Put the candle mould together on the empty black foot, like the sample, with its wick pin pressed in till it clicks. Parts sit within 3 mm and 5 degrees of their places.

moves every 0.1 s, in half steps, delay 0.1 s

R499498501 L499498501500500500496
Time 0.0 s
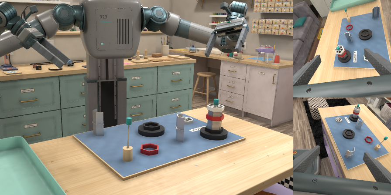C516 R424547531576565507511498401128e316546572 L576537558462565434427522565128e614535675

L493502493
L485506481503500497497
L470516460506502497500
L454524438510504496496
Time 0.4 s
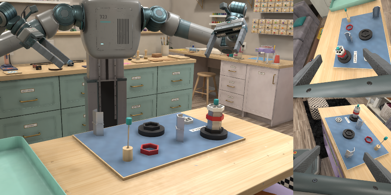C516 R423547531575565507511498401128e316546572 L574539555462566435428522565121e614537670

L436532422511504495500
L421534415511504495497
L408536416511504495500
R499498504 L400536422511504495496
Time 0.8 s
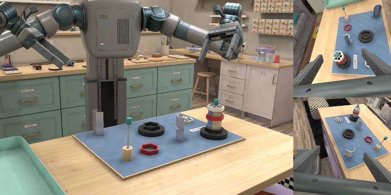C516 R424547531575565508511498401128e316546572 L562545541462572441430519569114e610543648

L394536430511502495500
L388536436511502495496
L385536444511502495500
L381536451511504495497
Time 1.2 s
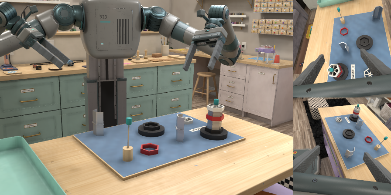C516 R423547531575565508511498401128e316546572 L543552529464577448432516571106e601547626

L376536464511504495500
L373534472511504495496
L370534483513504496500e425520408
L371534491513504496497e421520412
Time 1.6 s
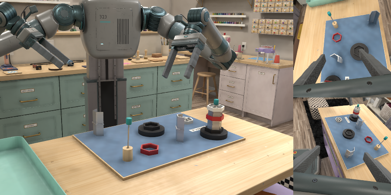C516 R423547531575565508511498401128e316546572 L521558523465582454434513574099e590549609

L370536500513504496500
L370536509511504495496
L370534517511504495500
L371534522513504496497
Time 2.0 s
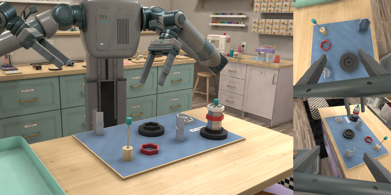C516 R423547531575565508511498401128e316546572 L498565524467586462436509576092e575552596

L372534515514506495500
L373534500517506495496
L376536486517506495500
L376538475517506495500e382498436
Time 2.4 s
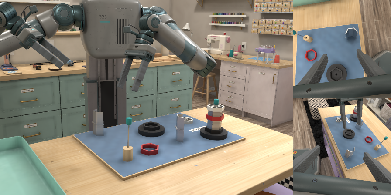C516 R423547531575565508511498401128e316546572 L476571524469591471439504579085e559552584

L387544472514504495500
L401548473510504496500
L427550479
L455546488
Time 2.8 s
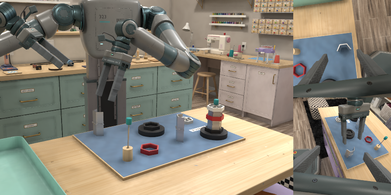C516 R423547531576565508511498401128e316546572 L458579519471593479441500581085e541553576

L479534495
L494518500
hold
L501500501500500500500
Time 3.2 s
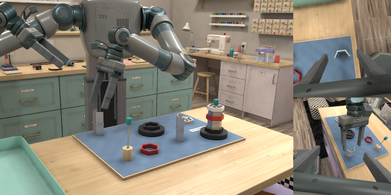C516 R423547531576565508511498401128e316546572 L455584518471593479441500581085e539555577

hold
hold
L503512503
L504528504500500500495
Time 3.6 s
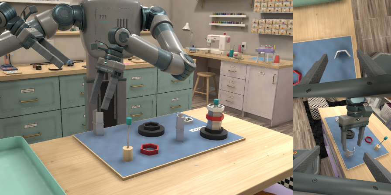C516 R423547531576565508511498401128e316546572 L455584518471593479441500581085e539555577

L506540503
L506544503500502500496
L503536503
L501526504500500500494
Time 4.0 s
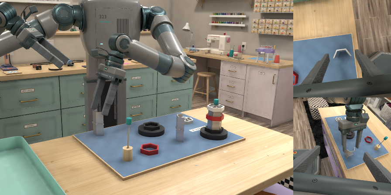C516 R423547531576565508511498401128e316546572 L456592518471594479441500581076e540558579

L500516503
L500508503499500501460
L501504501499500501460
L501502504500500500490
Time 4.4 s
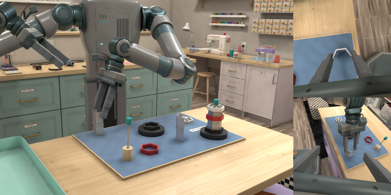C516 R423547531576565508511498401128e316546572 L456594518471593479441500581053e540559580

L501504501500500500490
L501502501500500500490
L503492503500498500500
L506482503499492499500
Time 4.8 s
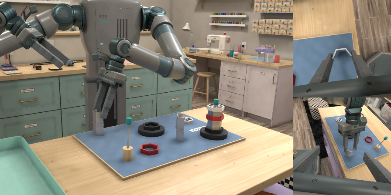C516 R423547531576565508511498401128e316546572 L456594518471593479441499581053e540559580

L514474503499482499500e497502500
L523472503500472500500e501504501
L532476505500464500500
L538478505500458500500
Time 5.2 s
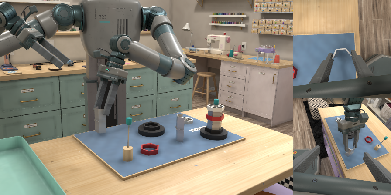C516 R423547531576565508511498401128e316546572 L459590519474593475430500572053e541560580

L544480505500456500500
L547482505500454500500e521494505
L548482507500454500500e530480499
L548482507500454500500e534468495
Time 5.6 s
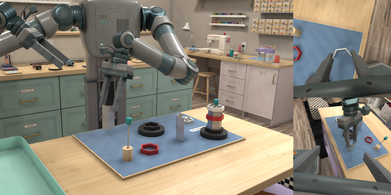C516 R423547531576565508511498401128e316546572 L467587519482593469414500550053e544559581

L547482508500456500500e535464494
L547484508500456500500e535462494
L548484509500456500500e534458492
L548486509500454500500e531458492
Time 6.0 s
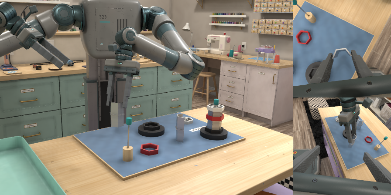C516 R423547531576565508511498401128e316546572 L475585520491593465403500525053e551553580

L548486509500454500500e528456492
L549486508500454500500e526458492
L548486509500456500500e526454492
L548486509500456500500e521454490
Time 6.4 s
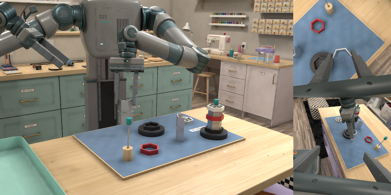C516 R423547531576565508511498401128e316546572 L483583521500593464400500498053e556546579

L549486511501454499500e523454492
L549488511501454499500e519452490
L549488511500454500500e521452493
L549490511500454500500e520454495
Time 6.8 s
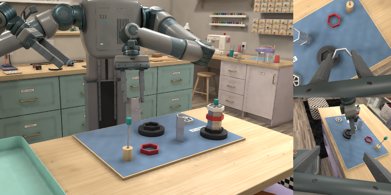C516 R423547531576565508511498401128e316546572 L491581522510593466404500471053e560538578

L549490511500454500500e521454496
L549492514500456500500e518452496
L555498514500464500500e530454505
L558504514500476500500e541456513
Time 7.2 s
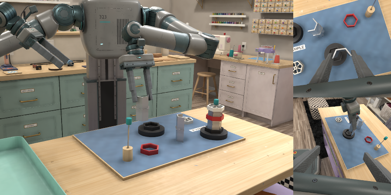C516 R423547531576565508511498401128e316546572 L499580523519593470415500447053e564530577

L549514511500486500500e539462515
L535522508e525482512
L518520505e513496507
hold
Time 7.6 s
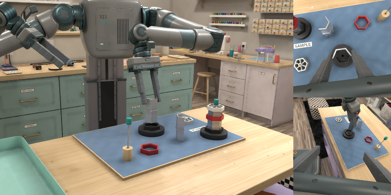C516 R423547531576565508511498401128e316546572 L506583524521593471418500442053e569525580

hold
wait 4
L501496504
L503496506
hold
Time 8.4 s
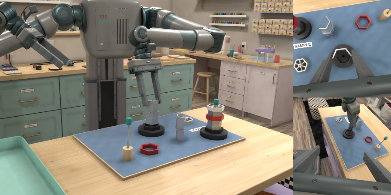C516 R423547531576565508511498401128e316546572 L507584525521593471418500442053e570525580

L501496504
hold
hold
hold
L500500500
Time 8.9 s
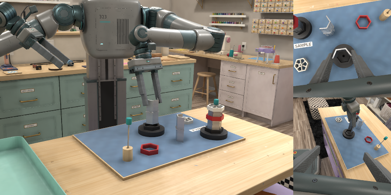C516 R423547531576565508511498401128e316546572 L507584525521593471418500442053e570525580

L500506500
L501514501
L501518501
L503518503
L501518504
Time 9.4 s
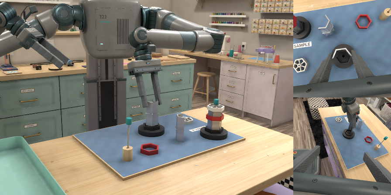C516 R423547531576565508511498401128e316546572 L507586524521593471418500442053e570527580

L501518504
hold
hold
hold
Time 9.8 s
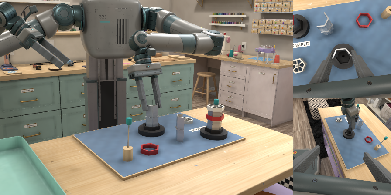C516 R423547531576565508511498401128e316546572 L507589525520593471418500442053e570529581

hold
L501498501500500500521
hold
hold
hold
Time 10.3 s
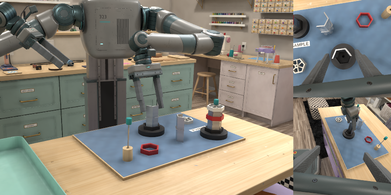C516 R423547531576565508511498401128e316546572 L507589524520593471418500442074e570529581

L500488503
L501472504
L501452504503506500497
L503438503507512502500
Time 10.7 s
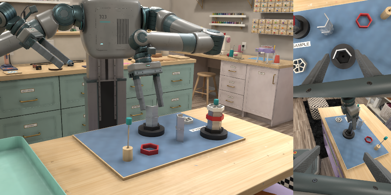C516 R423547531576565508511498401128e316546572 L507586525520594471418500443071e570526580

L507432499513522502495
L519434490518530502500
L531444481523536503495
L546462470523538506500
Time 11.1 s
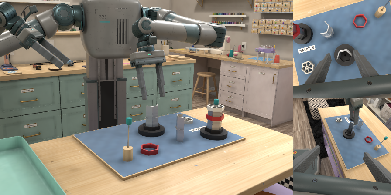C516 R423547531576565508511498401128e316546572 L509575523516596477410504457061e572518580

L554484464524538508496
L559500460522538509500
L557512461524540510495
L557520461522538512500
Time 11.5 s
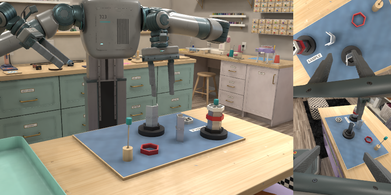C516 R423547531576565508511498401128e316546572 L518574516507599489402505479052e575516582

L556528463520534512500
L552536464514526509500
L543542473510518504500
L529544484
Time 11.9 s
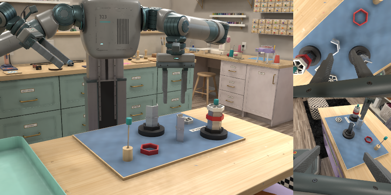C516 R423547531576565508511498401128e316546572 L527580509500600500400500497052e573518581

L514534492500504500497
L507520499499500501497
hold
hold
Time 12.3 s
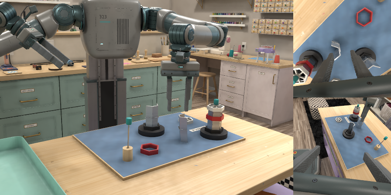C516 R423547531576565508511498401128e316546572 L529584508499600500400499498049e573520581

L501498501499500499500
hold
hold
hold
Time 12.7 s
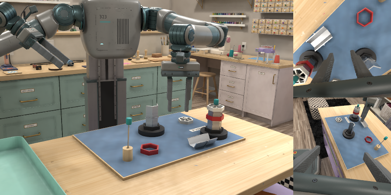C516 R423547531576565508511498401128e316546572 L529584508500600500400500498049e573520581

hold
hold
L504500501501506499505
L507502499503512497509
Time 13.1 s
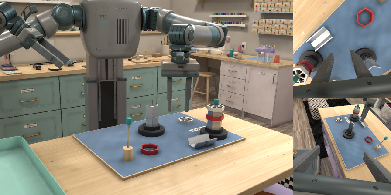C516 R423547531576565508511498401128e316546572 L529584508500600500400500499054e573520581

L510504496506522494500
L514506492506530492504
L519510490507538490500
L520512489509542489505
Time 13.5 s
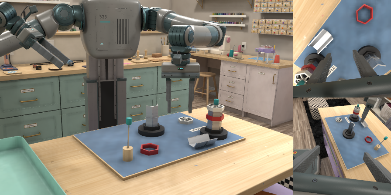C516 R423547531576565508511498401128e316546572 L531586506505600503401504515062e570519579

L521512488510544490500
L521510488510546490504
L521510488513546490500
L521510488513544490504
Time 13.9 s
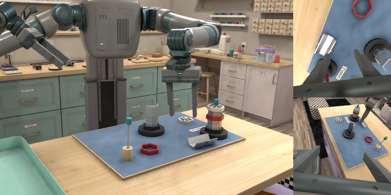C516 R423547531576565508511498401128e316546572 L535588503512599508409508541071e564517575

L521512488514544492500
L521512488514544492504
L521512488516544493500
L520510489516544493504
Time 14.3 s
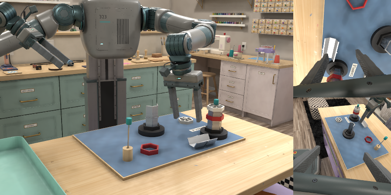C516 R423547531576565508511498401128e316546572 L538591501519597513424507564079e557517571

L521510488517544492500
L521512488517542492503
L524516482516536493500
L527522479513528496500
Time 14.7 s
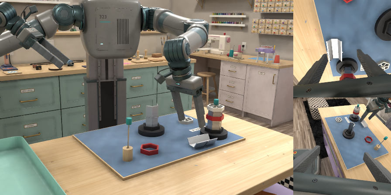C516 R423547531576565508511498401128e316546572 L542593498527595517442502582086e548517568

L526528478
L523530483503508500500
L514522492
L509510497
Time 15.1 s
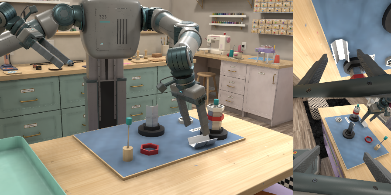C516 R423547531576565508511498401128e316546572 L545598494529594519448499586086e539520565

hold
L501498504499500499500
hold
hold
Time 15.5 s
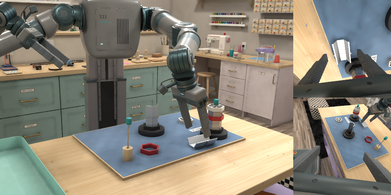C516 R423547531576565508511498401128e316546572 L546599494529594518449500586086e539520565

hold
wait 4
L500512506
L500526506500500500497
L500540506
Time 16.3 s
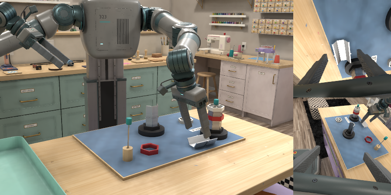C516 R423547531576565508511498401128e316546572 L546600494529594518448500586083e538521565

L500542506
L500536506
L500526506499500501495
L501516504
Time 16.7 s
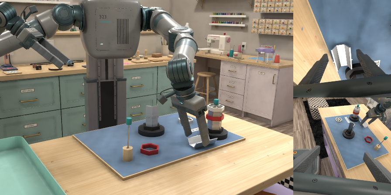C516 R423547531576565508511498401128e316546572 L546607494529594518449499586078e535525565

L503508506499500501460
L500502506500500500460
L500502506499500499460
L500502506500500500490
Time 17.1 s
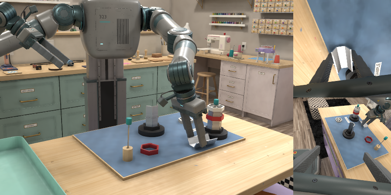C516 R423547531576565508511498401128e316546572 L546608494529594518448499586053e534526565

L500498506500500500490
L500484506499500501490
L500466506497500503500
L499452504490500510500
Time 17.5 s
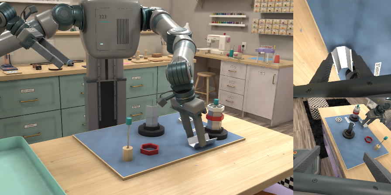C516 R423547531576565508511498401128e316546572 L546607493529594517449500586053e536525565

L497450506483498519500
L493450510475496529500
L491450514472494535500
L487454521471494539500
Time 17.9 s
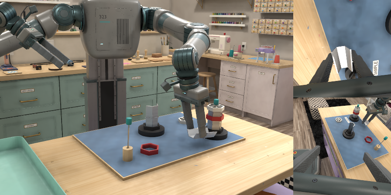C516 R423547531576565508511498401128e316546572 L544599494516599506447503585053e558520572

L484456527471494539500
L482460534471494539500
L484464538470494538500
L484468541470496540500
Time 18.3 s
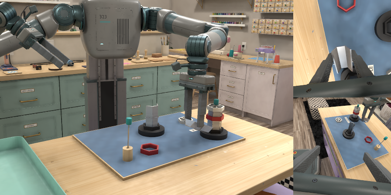C516 R423547531576565508511498401128e316546572 L542592499494599489443506582053e579521586

L485472542470496540500
L484474544470496540500
L484476544470496540500
L484476546471496539500
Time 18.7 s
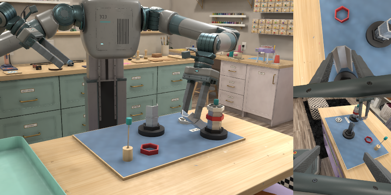C516 R423547531576565508511498401128e316546572 L539588506472591471440507580053e594527603

L485478548472496541500
L485478548472498541500
L485480548471498542500
L485482548470498540500
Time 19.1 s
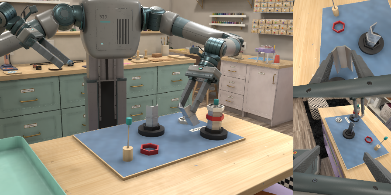C516 R423547531576565508512498401128e316546572 L536584514452576456437505577053e603535621

L485484551471498539500
L485484551472498541500
L486486552472500541500
L488490551472500541500
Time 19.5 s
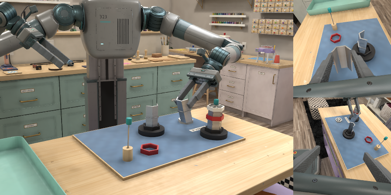C516 R423547531576565508511498401128e316546572 L533582522437555445435502576053e607544639

L491496551472500538500
L490516556480498528500
L492536561487498518500
L493548548
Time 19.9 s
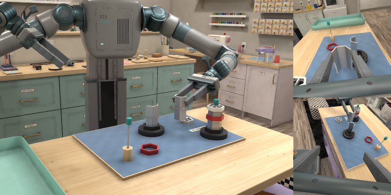C516 R423547531576565508511498401128e316546572 L532584531429535438434500575053e606553654

L495548530
L497532511
hold
hold
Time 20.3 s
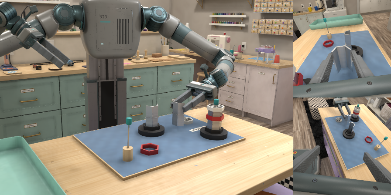C516 R423547531575565508511498401128e316546572 L532590535429533438434500575053e604558657

hold
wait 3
L500498500
L499498499
hold
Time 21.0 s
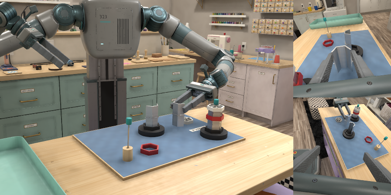C516 R423547531575565508511498401128e316546572 L532590535429534438434500575053e604557657

hold
hold
L504508504499500501500
L507516507
L507520507
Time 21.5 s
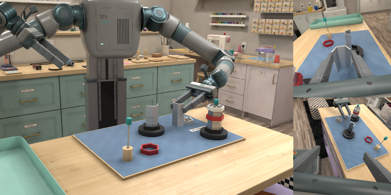C516 R423547531576565508511498401128e316546572 L532591535429533438434500576053e604559658

L503518506499500501500
L500512503
hold
hold
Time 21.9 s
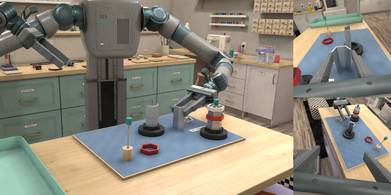C516 R423547531575565508511498401128e316546572 L532595535428532438435500576053e603561658

hold
L500498503500500500521
hold
L500496503
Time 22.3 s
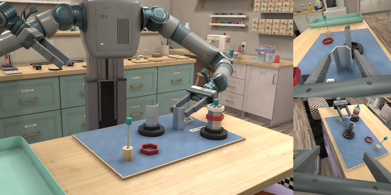C516 R423547531576565508511498401128e316546572 L532595535428533438435500576074e603560658

hold
hold
L501486501
L501472501
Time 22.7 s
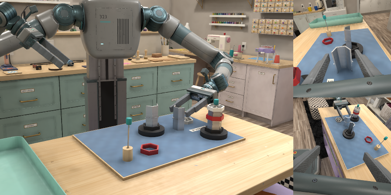C516 R423547531575565508511498401128e316546572 L532594535428533438435500576074e603560658

L500456503
L499448501
L499450501
L499458501
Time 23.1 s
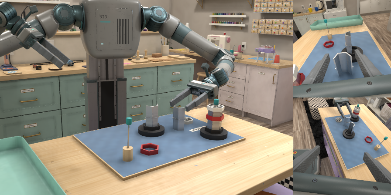C516 R423547531576565508511498401128e316546572 L533586535429533438434500575074e605556658

L496472501506500500500
L494480497511496500497
L490484493523494500500
L485484490531490501500
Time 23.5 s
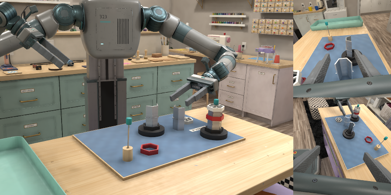C516 R423547531575565508511498401128e316546572 L532582534430536439433495574071e608551655

L485482487537486501500
L483482486541484499497e515438441
L485484487544482499500
L486484488544480499500
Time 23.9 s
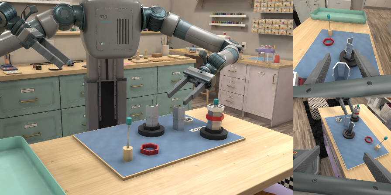C516 R423547531575565508511498401128e316546572 L529580532435550443427479565068e610541646

L487486493544478499500
L489488494542476498496
L492490494542476498500
L493490496541474497500
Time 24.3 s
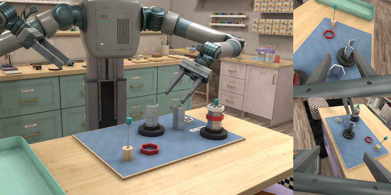C516 R423547531575565508511498401128e316546572 L527578530443565450419465547064e610535637

L494490497541474497500
L496492499540472495497
L497494500538472494500
L499494501537470492500
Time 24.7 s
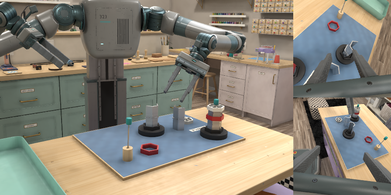C516 R423547531575565508511498401128e316546572 L526577529452577458412458524061e607530627

L503496503536468491500
L501496504536468491497
L504498504534468489500
L503496506534468489500
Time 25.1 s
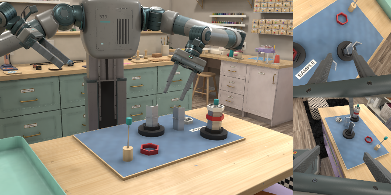C516 R423547531575565508511498401128e316546572 L526576529463587468408461499058e604526617

L506498506531466489500
L507498507530464488497
L510500510529464486500e473468449
L508500511527464485500
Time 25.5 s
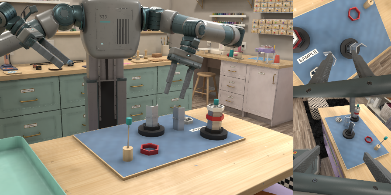C516 R423547531576565508511498401128e316546572 L527576530476595478409470473055e599521608

L511502512526464484500
L511506512524464482496
L510506510523462481500
L508508511523464481500
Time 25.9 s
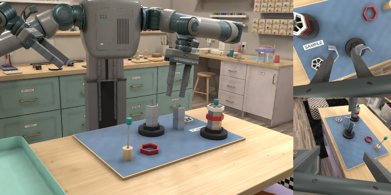C516 R423547531576565508511498401128e316546572 L529578532489599489415485450051e594517601

L508512509522466482500
L508518509517472486500
L507530507511482492500
L504536507
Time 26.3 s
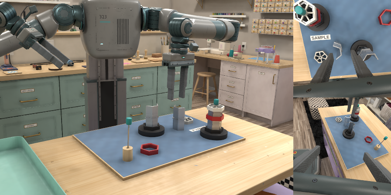C516 R423547531576565508511498401128e316546572 L530581532499600499424499434051e590516595

L503530506
hold
hold
hold
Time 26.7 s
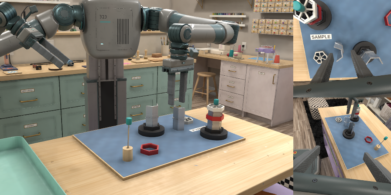C516 R423547531576565508511498401128e316546572 L530585533500600500425500434051e589518595

hold
L500512503
L501526504499500499493
L501536504
L501538504500500500492
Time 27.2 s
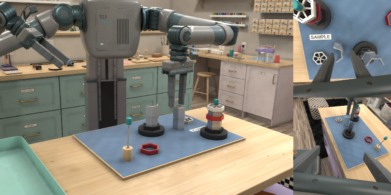C516 R423547531576565508511498401128e316546572 L530588533500600500425500434044e589520595

L501532501500500500500
L500524503500500500490
L501516501
L500508503500500500472
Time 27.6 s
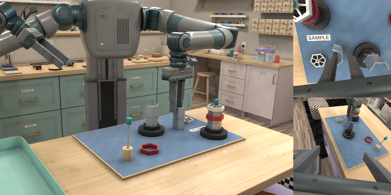C516 R423547531576565508511498401128e316546572 L530593533500600500425500434028e588523595

L503504503
L500502503
hold
L500500503
L500490503499504501500
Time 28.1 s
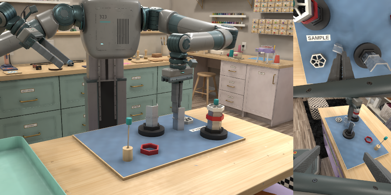C516 R423547531576565508511498401128e316546572 L530594533500600500425500434003e588523595

L500480503499510501500
L501466501500520500500
L501458501500530500500
L500452503500538500500
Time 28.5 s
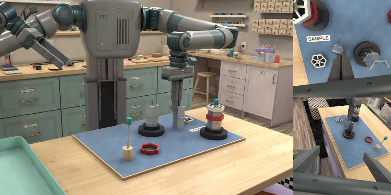C516 R423547531576565508511498401128e316546572 L530590533500600500420500440003e589520595

L499448504500544500500
L497446503500546500500
L494448503500548500500
L491448503500548500500
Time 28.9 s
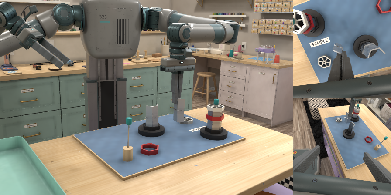C516 R423547531576565508511498401128e316546572 L530582533500600500407500462003e589515594

L490448504500548500500
L487448504500548500500
L486450505500546500500
L480452505500546500500
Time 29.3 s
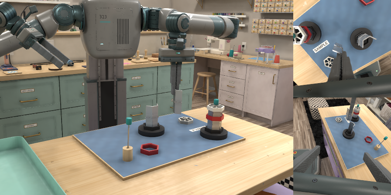C516 R423547531576565508511498401128e316546572 L528573533500600500400500490003e588510593

L479454504500546500500
L473456504500548500500e486470483
L470460507501548501500
L466462505500548500500
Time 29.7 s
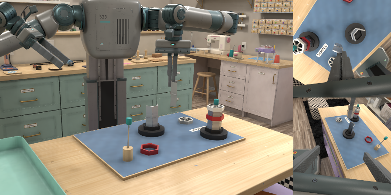C516 R423547531576565508511498401128e316547572 L523566533500600500402500518003e586506590

L462466506500548500500
L459470506499548501500
L455476508500548500500
L455480508500548500500
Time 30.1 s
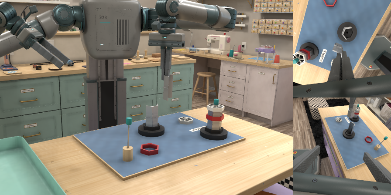C516 R423547531576565508511498401128e316547572 L517560534500600500411500546003e582503587

L453484506500548500500
L453488506500546500500
L450494506501546501500
L446510507500542500500
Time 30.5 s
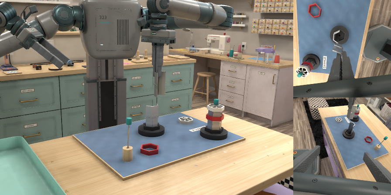C516 R423547531576565508511498401128e316547572 L508558535500600500428500569003e577502583

L443530507499536501500
L455568508499524501500
L472600505
L494614497
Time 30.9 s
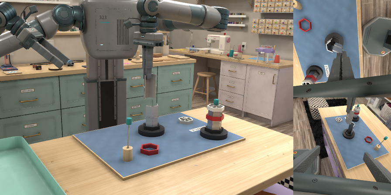C516 R423547531576565508511498401128e316547572 L499565536500600500443500582003e572508579

L507604487
L517574478
L522542474
L517518481
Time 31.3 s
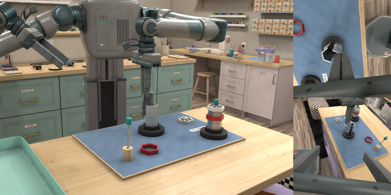C516 R423547531576565508511498401128e316547572 L500582533499600500443499582003e572517580

hold
hold
hold
hold
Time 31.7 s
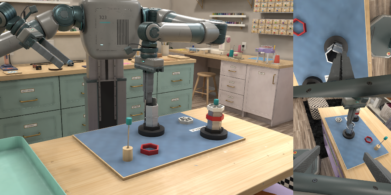C516 R423547531576565508511498401128e316547572 L502584531500600500443500582003e572517580

L503498500
L506502497
L506508497
L504514501
L503516503
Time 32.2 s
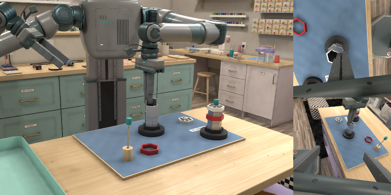C516 R423547531576565508511498401128e316547572 L503585530500600500443500582003e572518580

L501518504
L500518503
L500518503500500500500
hold
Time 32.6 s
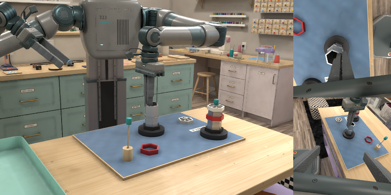C516 R423547531576565508511498401128e316547572 L503588530500600500443500582003e572520580

L500504503
hold
hold
L500500503500500500511
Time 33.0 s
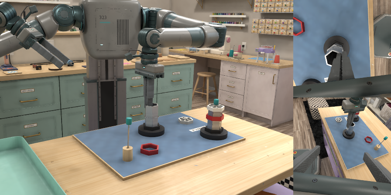C516 R423547531576565508511498401128e316547572 L503589530500600500443500582003e572520580

L500498503
hold
hold
L501490501
L501472501
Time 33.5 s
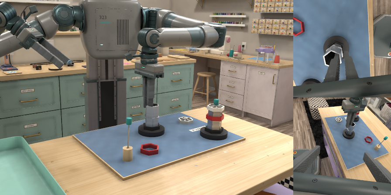C516 R423547531576565508511498401128e316547572 L502589530500600500443500582013e572520580

L501444501
L500416503
L502414490496492501512
L503438466490478501500
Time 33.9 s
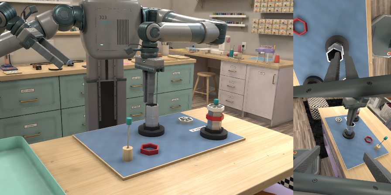C516 R423547531576565508511498401128e316547572 L502579530500600500443500582014e572513579

L504472443486466503514
L503496428483458505500
L503508422481456507511
L504514421480456505500
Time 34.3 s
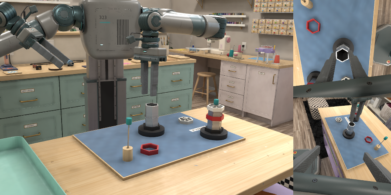C516 R423547531576565508511498401128e316547572 L503574520499600492428505569047e570513578

L506514422479458507511
L504516424480458508500
L504518424480458511512
L503520425480458511500
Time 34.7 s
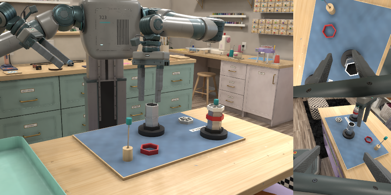C516 R423547531576565508511498401128e316546572 L503577506498598481412508547070e567516576

L504524427479458512511
L504530429480458514500
L504540432481460515507
L504552432484466512500
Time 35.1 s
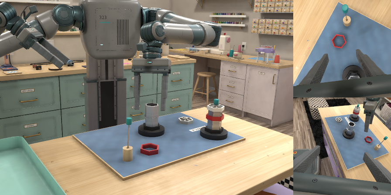C516 R423547531576565508511498401128e316546572 L503582493497595469403504523088e564522575

L503568439487476510500e468544492
L502584451
L501584469
L503574486
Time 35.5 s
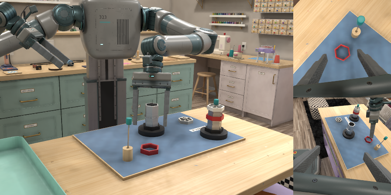C516 R423547531576565508511498401128e316546572 L504594482496593463400500509088e558529574

L501548496
L501524501
hold
hold
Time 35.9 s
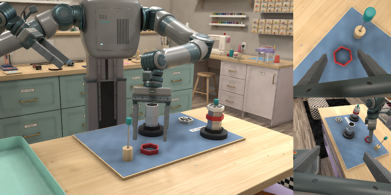C516 R423547531576565508511498401128e316546572 L504603481496593463400500510088e557533575

hold
L501510504
L501520504500498500496
L501530504
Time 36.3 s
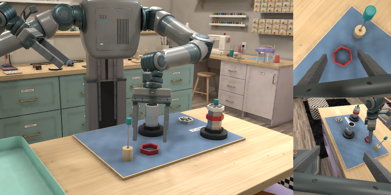C516 R423547531576565508511498401128e316546572 L504604481497593463400500509084e557534575

L500530503500500500496
L500526503500500500500
L500518503500500500494
L501510504
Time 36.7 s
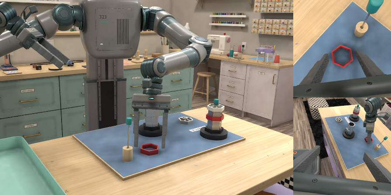C516 R423547531576565508511498401128e316546572 L504609481497593463400500509074e556536575

L501506504499500501460
L500502503499500501460
L501502501500500500490
L501504501500500500490
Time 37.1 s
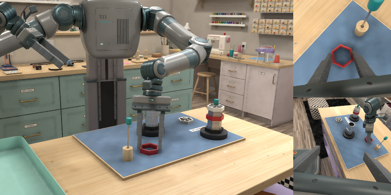C516 R423547531576565508511498401128e316546572 L504610481496593463400500509058e556537575

L501500501500500500490
L501488501
L503468503500498500500
L503438506500496500500
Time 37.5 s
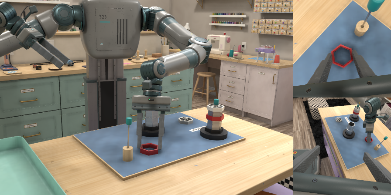C516 R423547531576565508511498401128e316546572 L504609481497593463400500509058e556536575

L503412511500494500500
L501392524500492500500
L502386540500490500500
L503390561500488500500
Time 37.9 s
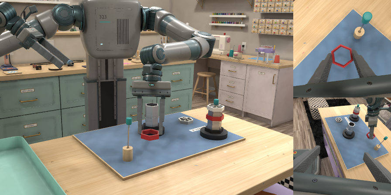C516 R423547531576565508511498401128e316546572 L504592484498593462400500504058e560528575

L504404582501488501500
L505424603501490501500
L506442616501490501500
L508464626503490500500
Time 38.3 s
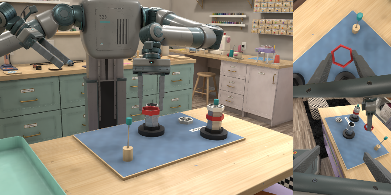C516 R423547531576565508512498401128e316546572 L505578500500592462400499498058e570522579

L506478627503488500500e550488535
L505494620e542496532
L504506605501494499500e533510529
L503522575e521520522
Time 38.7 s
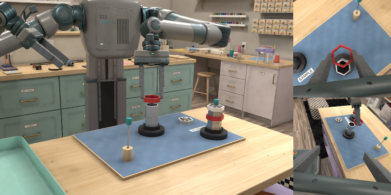C516 R423547531576565508511498401128e316546572 L506576520503592462400500492058e579521585

L502530545
L501524521
L501512510
hold
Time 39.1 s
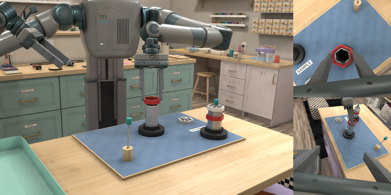C516 R423547531576565508511498401128e316546572 L506580525503593462400500492058e580524587

hold
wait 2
L501500501
L503504500
L503510500
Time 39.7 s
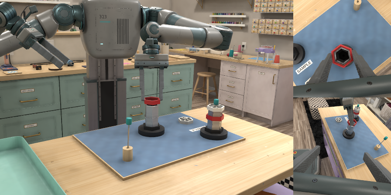C516 R423547531576565508511498401128e316546572 L506580525503593463400500492058e580524587

L501516501
L501522501
L500528503
L501538504
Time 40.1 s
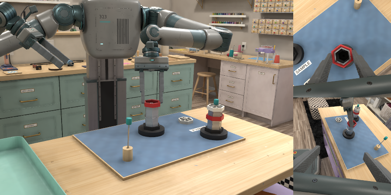C516 R423547531576565508511498401128e316546572 L506584525503593463400500492058e580526588

L501546504
L503546503
L501540501
L501524501499500501500
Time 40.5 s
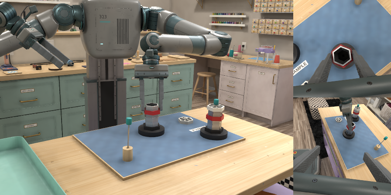C516 R423547531576565508511498401128e316546572 L506592525503593463400500492058e580531589

L500512503
hold
hold
L500500503500500500518
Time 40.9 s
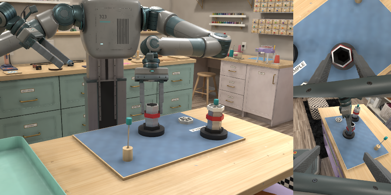C516 R423547531576565508511498401128e316546572 L506593525503593462400500492058e580532589

hold
hold
hold
L501494504
L503480503
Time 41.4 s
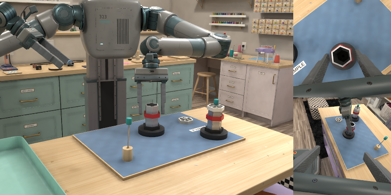C516 R423547531576565508511498401128e316546572 L506593525503593462400500492076e580532589

L503462503
L501436501
L501416504e504444487
L511404512501498501500
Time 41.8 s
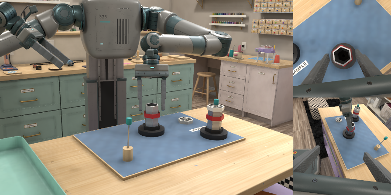C516 R423547531576565508511498401128e316546572 L506586525503593462400500492076e580527588

L526414525503498500504
L553452546503496500500
L577494565503494500500
L592526578504494501500
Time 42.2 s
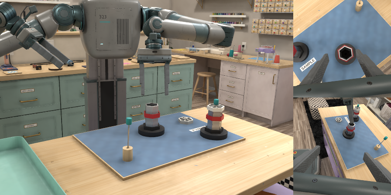C516 R423547531576565508511498401128e316546572 L511574529504593463400500490080e587520593

L596540582504494501504
L595548584506494500500
L592552581506492500500e565518602
L588562577506492500500e558520603
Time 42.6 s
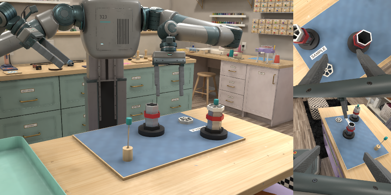C516 R423547531576565508511498401128e316546572 L528581543504594466401499487084e600524610

L581570569e549520600
L567578558503496500500
L550578543503498500503
L529568527
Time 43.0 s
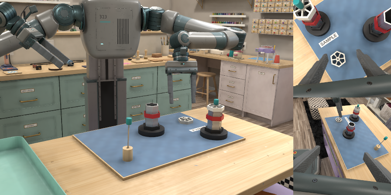C516 R423547531576565508511498401128e316546572 L541593554505595468401499483086e607529626

L514554514500500500500
L504532507
hold
hold
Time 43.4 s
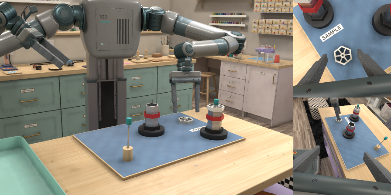C516 R423547531576565508511498401128e316546572 L544602556505595468401499483087e608532629

hold
L499510501
L499522501499500499495
L499532501
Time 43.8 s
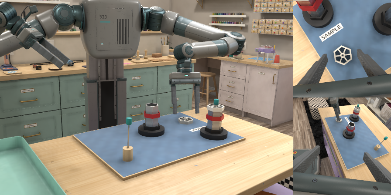C516 R423547531576565508511498401128e316546572 L544604556505595468401500483082e608533629

L499532501500500500497
L499528501
L501520501500500500493
L501512501
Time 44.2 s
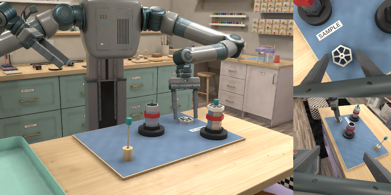C516 R423547531576565508511498401128e316546572 L543609556505595468401500483072e607536629

L501508501500500500460
L500504503500500500460
L500504503500500500490
L500504503500500500490
L500502503500500500490
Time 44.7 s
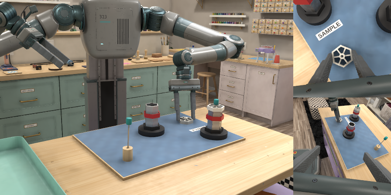C516 R423547531576565508511498401128e316546572 L544610556505595468401500483056e607537629

L500486503
L500466503
L497434500500502500500e509460489
L493408496
L480390485500504500500
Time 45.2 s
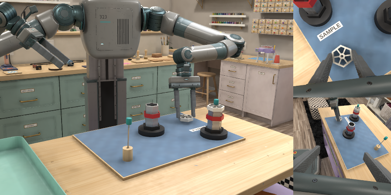C516 R423547531576565508511498401128e316546572 L543604556505595468401500484056e608532628

L465384472500506500500
L446392455500506500500
L428408442500506500500e455458399
L414430431500506500500e441466387
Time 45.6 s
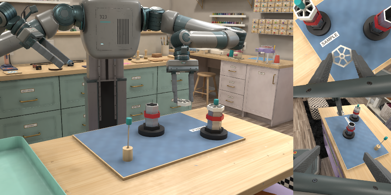C516 R423547531575565508511498401128e316546572 L537585550504595468401500487056e604524616

L407448423e430474384
L400464419499506501500e419486387
L400476419e416492395
L407492423497504500500
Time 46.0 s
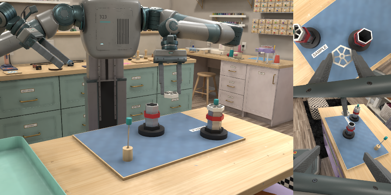C516 R423547531575565508511498401128e316546572 L520576537503595468401500490056e591520597

L418506432
L441520454497502500500
L465528472
L486522491
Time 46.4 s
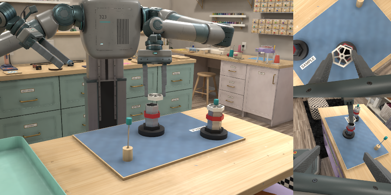C516 R423547531576565508511498401128e316546572 L507578526503595468400500491056e580522586

hold
L500502503
hold
hold
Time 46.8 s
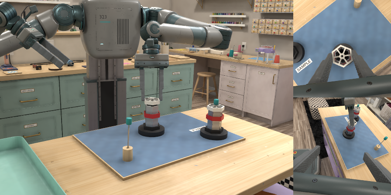C516 R423547531575565508511498401128e316546572 L506580525503594467400500491056e579523586

L501506501
L504516501501500501500
L504522501
L503522503
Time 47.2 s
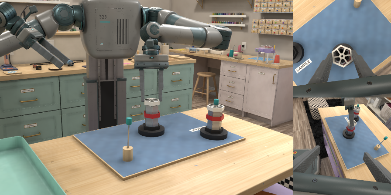C516 R423547531576565508511498401128e316546572 L506582525503595468400500491056e579524587

L501514501
hold
L500502503
hold
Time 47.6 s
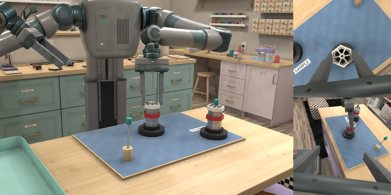C516 R423547531576565508511498401128e316546572 L506584525503595468400500491056e579525587

hold
L500502503500500500518
hold
L500500503
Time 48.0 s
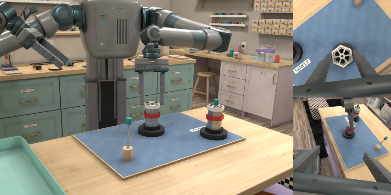C516 R423547531576565508511498401128e316546572 L506584525503595468400500491074e579526587

hold
L501488504
L501474504
L501452501
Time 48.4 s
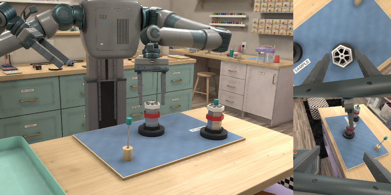C516 R423547531576565508511498401128e316546572 L506583525503595468400500491074e579525587

L501428501
L495420483500504500496
L484430449497508500500
L473450415496512501493
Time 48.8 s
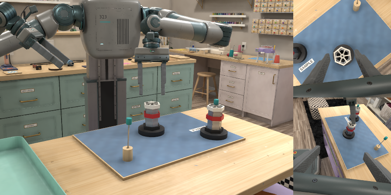C516 R423547531576565508511498401128e316546572 L505571522502594467400500493070e578518584

L467470393494516503500
L465480383494516503495
L465488381493518501500
L464490379493516501496
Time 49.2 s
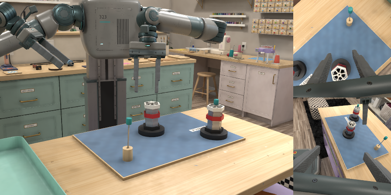C516 R423547531575565508511498401128e316546572 L499567502498594466400499502060e568515577

L461490379490518501500
L461492379490516501495
L464498379490516501500
L467506388493514501500
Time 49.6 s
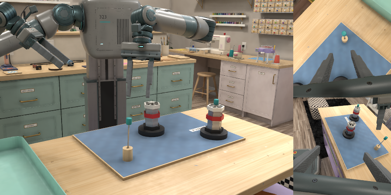C516 R423547531575565508511498401128e316546572 L492566481493593463401498513051e553514569

L471516400493510501500
L477524425494506500500
L487532452
L496528476
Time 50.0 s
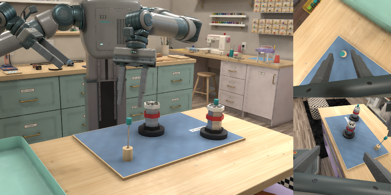C516 R423547531576565508511498401128e316546572 L487570466491592461402498517051e539515564

hold
hold
L500500503
hold
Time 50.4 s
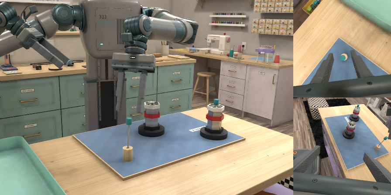C516 R423547531576565508511498401128e316546572 L487572465491591460402498517051e538516564

hold
hold
hold
L503498506
hold
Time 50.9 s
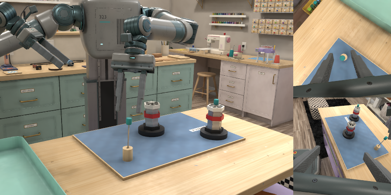C516 R423547531576565508511498401128e316546572 L487573465491591460402498517051e538516564

hold
hold
L501508504
L503520506499500501495
L503530506
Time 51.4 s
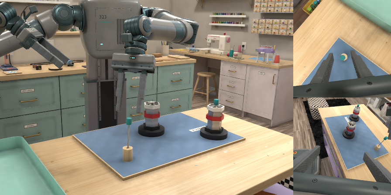C516 R423547531576565508511498401128e316546572 L487574465491591460402498517050e539517564

L503532506499500501495
L503526503
L501520504500500500493
L500512503
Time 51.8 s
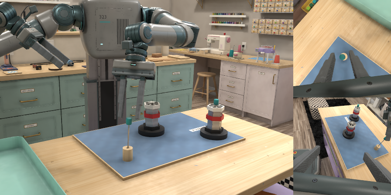C516 R423547531576565508511498401128e316546572 L487579466491591460402498517034e539520565

L500506503500500500466
L500502503
L501502504
hold
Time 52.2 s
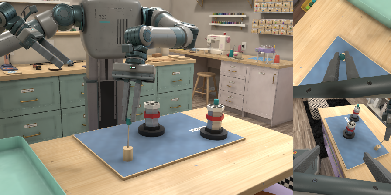C516 R423547531576565508511498401128e316546572 L487580466491591460402498517016e539520565

L501500504
L503486503
L503468503
L503444503
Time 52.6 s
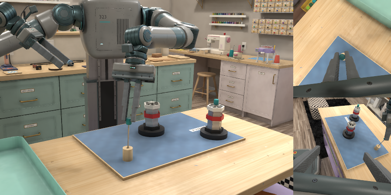C516 R423547531576565508511498401128e316546572 L487580466491591460402498517016e539520565

L503428506
L503420509
L505420514
L513428540500498500500
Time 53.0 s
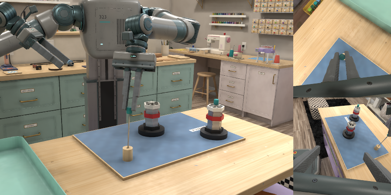C516 R423547531576565508511498401128e316546572 L487568466491591460402498517016e541513565

L523436570501494499500
L531444598501492499500
L536448612503492500500
L537452620503492500500
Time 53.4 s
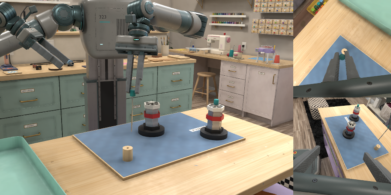C516 R423547531576565508512498401128e316546572 L491557477493591459401499514016e554508569

L537454620504492499500
L536456621504492499500
L537456622504492499500
L537460625504492499500
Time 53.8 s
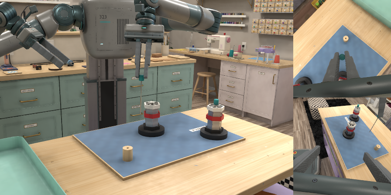C516 R423547531576565508511498401128e316546572 L497550497495591460400499509016e568505577

L537464622504492499500e561478544
L535476614e554480542
L531490601501496499500
L521510574
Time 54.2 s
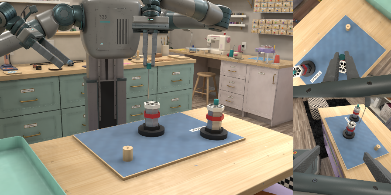C516 R423547531576565508512498401128e316546572 L504544517498592460400499505016e579502584

L513522546503498500500
L507520521
L504512510
hold
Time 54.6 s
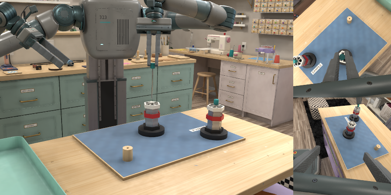C516 R423547531576565508511498401128e316546572 L506547524498592461400500504016e582503587

hold
hold
L501500501
L501504499499500499500
L501510499
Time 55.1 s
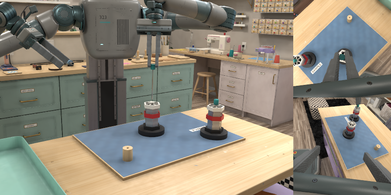C516 R423547531576565508511498401128e316546572 L506548524498592462400500504016e582504587

L500516500
L500520503
L500520503
L501514504
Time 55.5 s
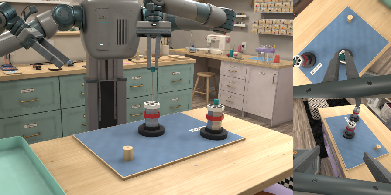C516 R423547531576565508511498401128e316546572 L506551524499592461400500504016e582506586

hold
hold
hold
L500514503
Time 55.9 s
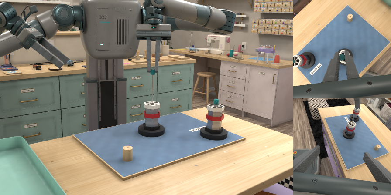C516 R423547531576565508511498401128e316546572 L506552524499592461400500504016e582506587

L501532501
L501556501
L503570503
L501578504499500501500
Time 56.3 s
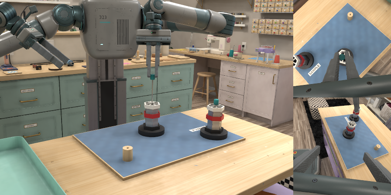C516 R423547531576565508511498401128e316546572 L506560524499592461400500504016e582512587

L501578504
L501564504
L500548503
L501534501
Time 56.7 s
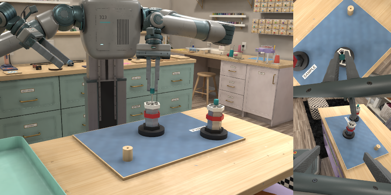C516 R423547531576565508511498401128e316546572 L506572524498592461400500504016e582520588

L501526501
L501520501
L501518501
L501520501
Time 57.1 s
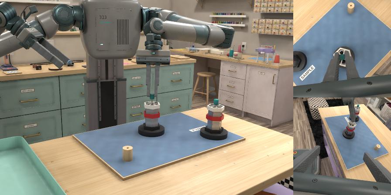C516 R423547531576565508511498401128e316546572 L506576524498592461400500504016e582523589

L501520501
L501522501
L501526501
Le499508501
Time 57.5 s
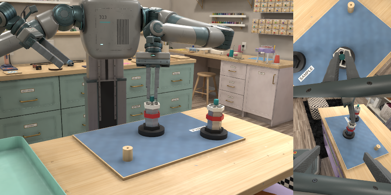C516 R423547531576565507511498401128e316546572 L506579524498592460400500504016e582524589

L503518503
hold
hold
hold
L503508506
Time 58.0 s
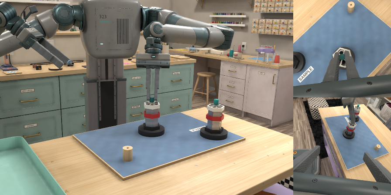C516 R423547531576565507511498401128e316546572 L506579523498591460400500504016e582524589

L503500506
L501496507
L501494507
hold
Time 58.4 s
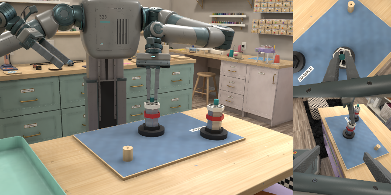C516 R423547531576565508511498401128e316546572 L506579524498592461400500504016e583523589

hold
L501494504
hold
hold
L503496503500500500524
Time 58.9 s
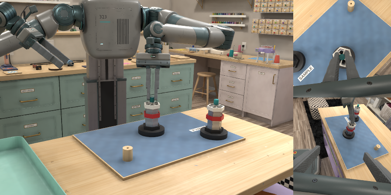C516 R423547531576565508511498401128e316546572 L506579524498592461400500504016e582523589

L503494503500500500527
L501484504
L501468504500500500505
L501444513
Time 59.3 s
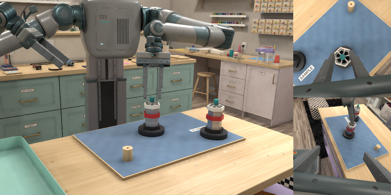C516 R423547531576565508511498401128e316546572 L506576524498592461400500504048e583522589

L501428530500500500514
L502422557
L503428584500500500514
L504440596e525460520
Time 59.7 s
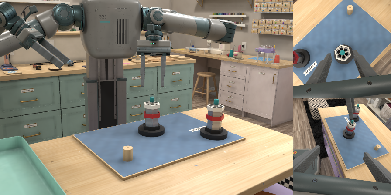C516 R423547531576565508512498401128e316546572 L506564532498592460400500504076e585515590

L504452591501500499514
L504464574
L502474554
L501484533
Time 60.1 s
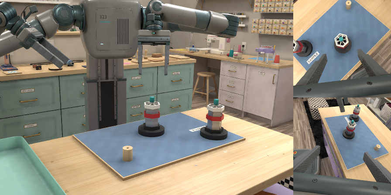C516 R423547531576565508511498401128e316546572 L507557545499592460400500504090e588510593

hold
L501498507
hold
hold
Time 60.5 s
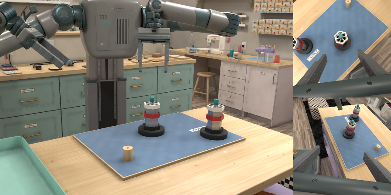C516 R423547531576565508511498401128e316546572 L507556546499592461400500504090e589509593

hold
hold
hold
hold
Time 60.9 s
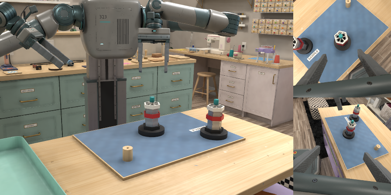C516 R423547531576565508511498401128e316546572 L507556546499592461400500504090e588509593

hold
hold
hold
hold
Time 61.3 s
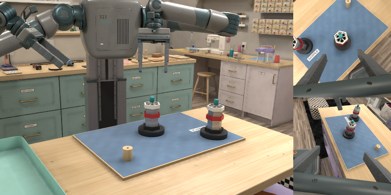C516 R423547531576565508511498401128e316546572 L507556546499592461400500504090e588509593

done
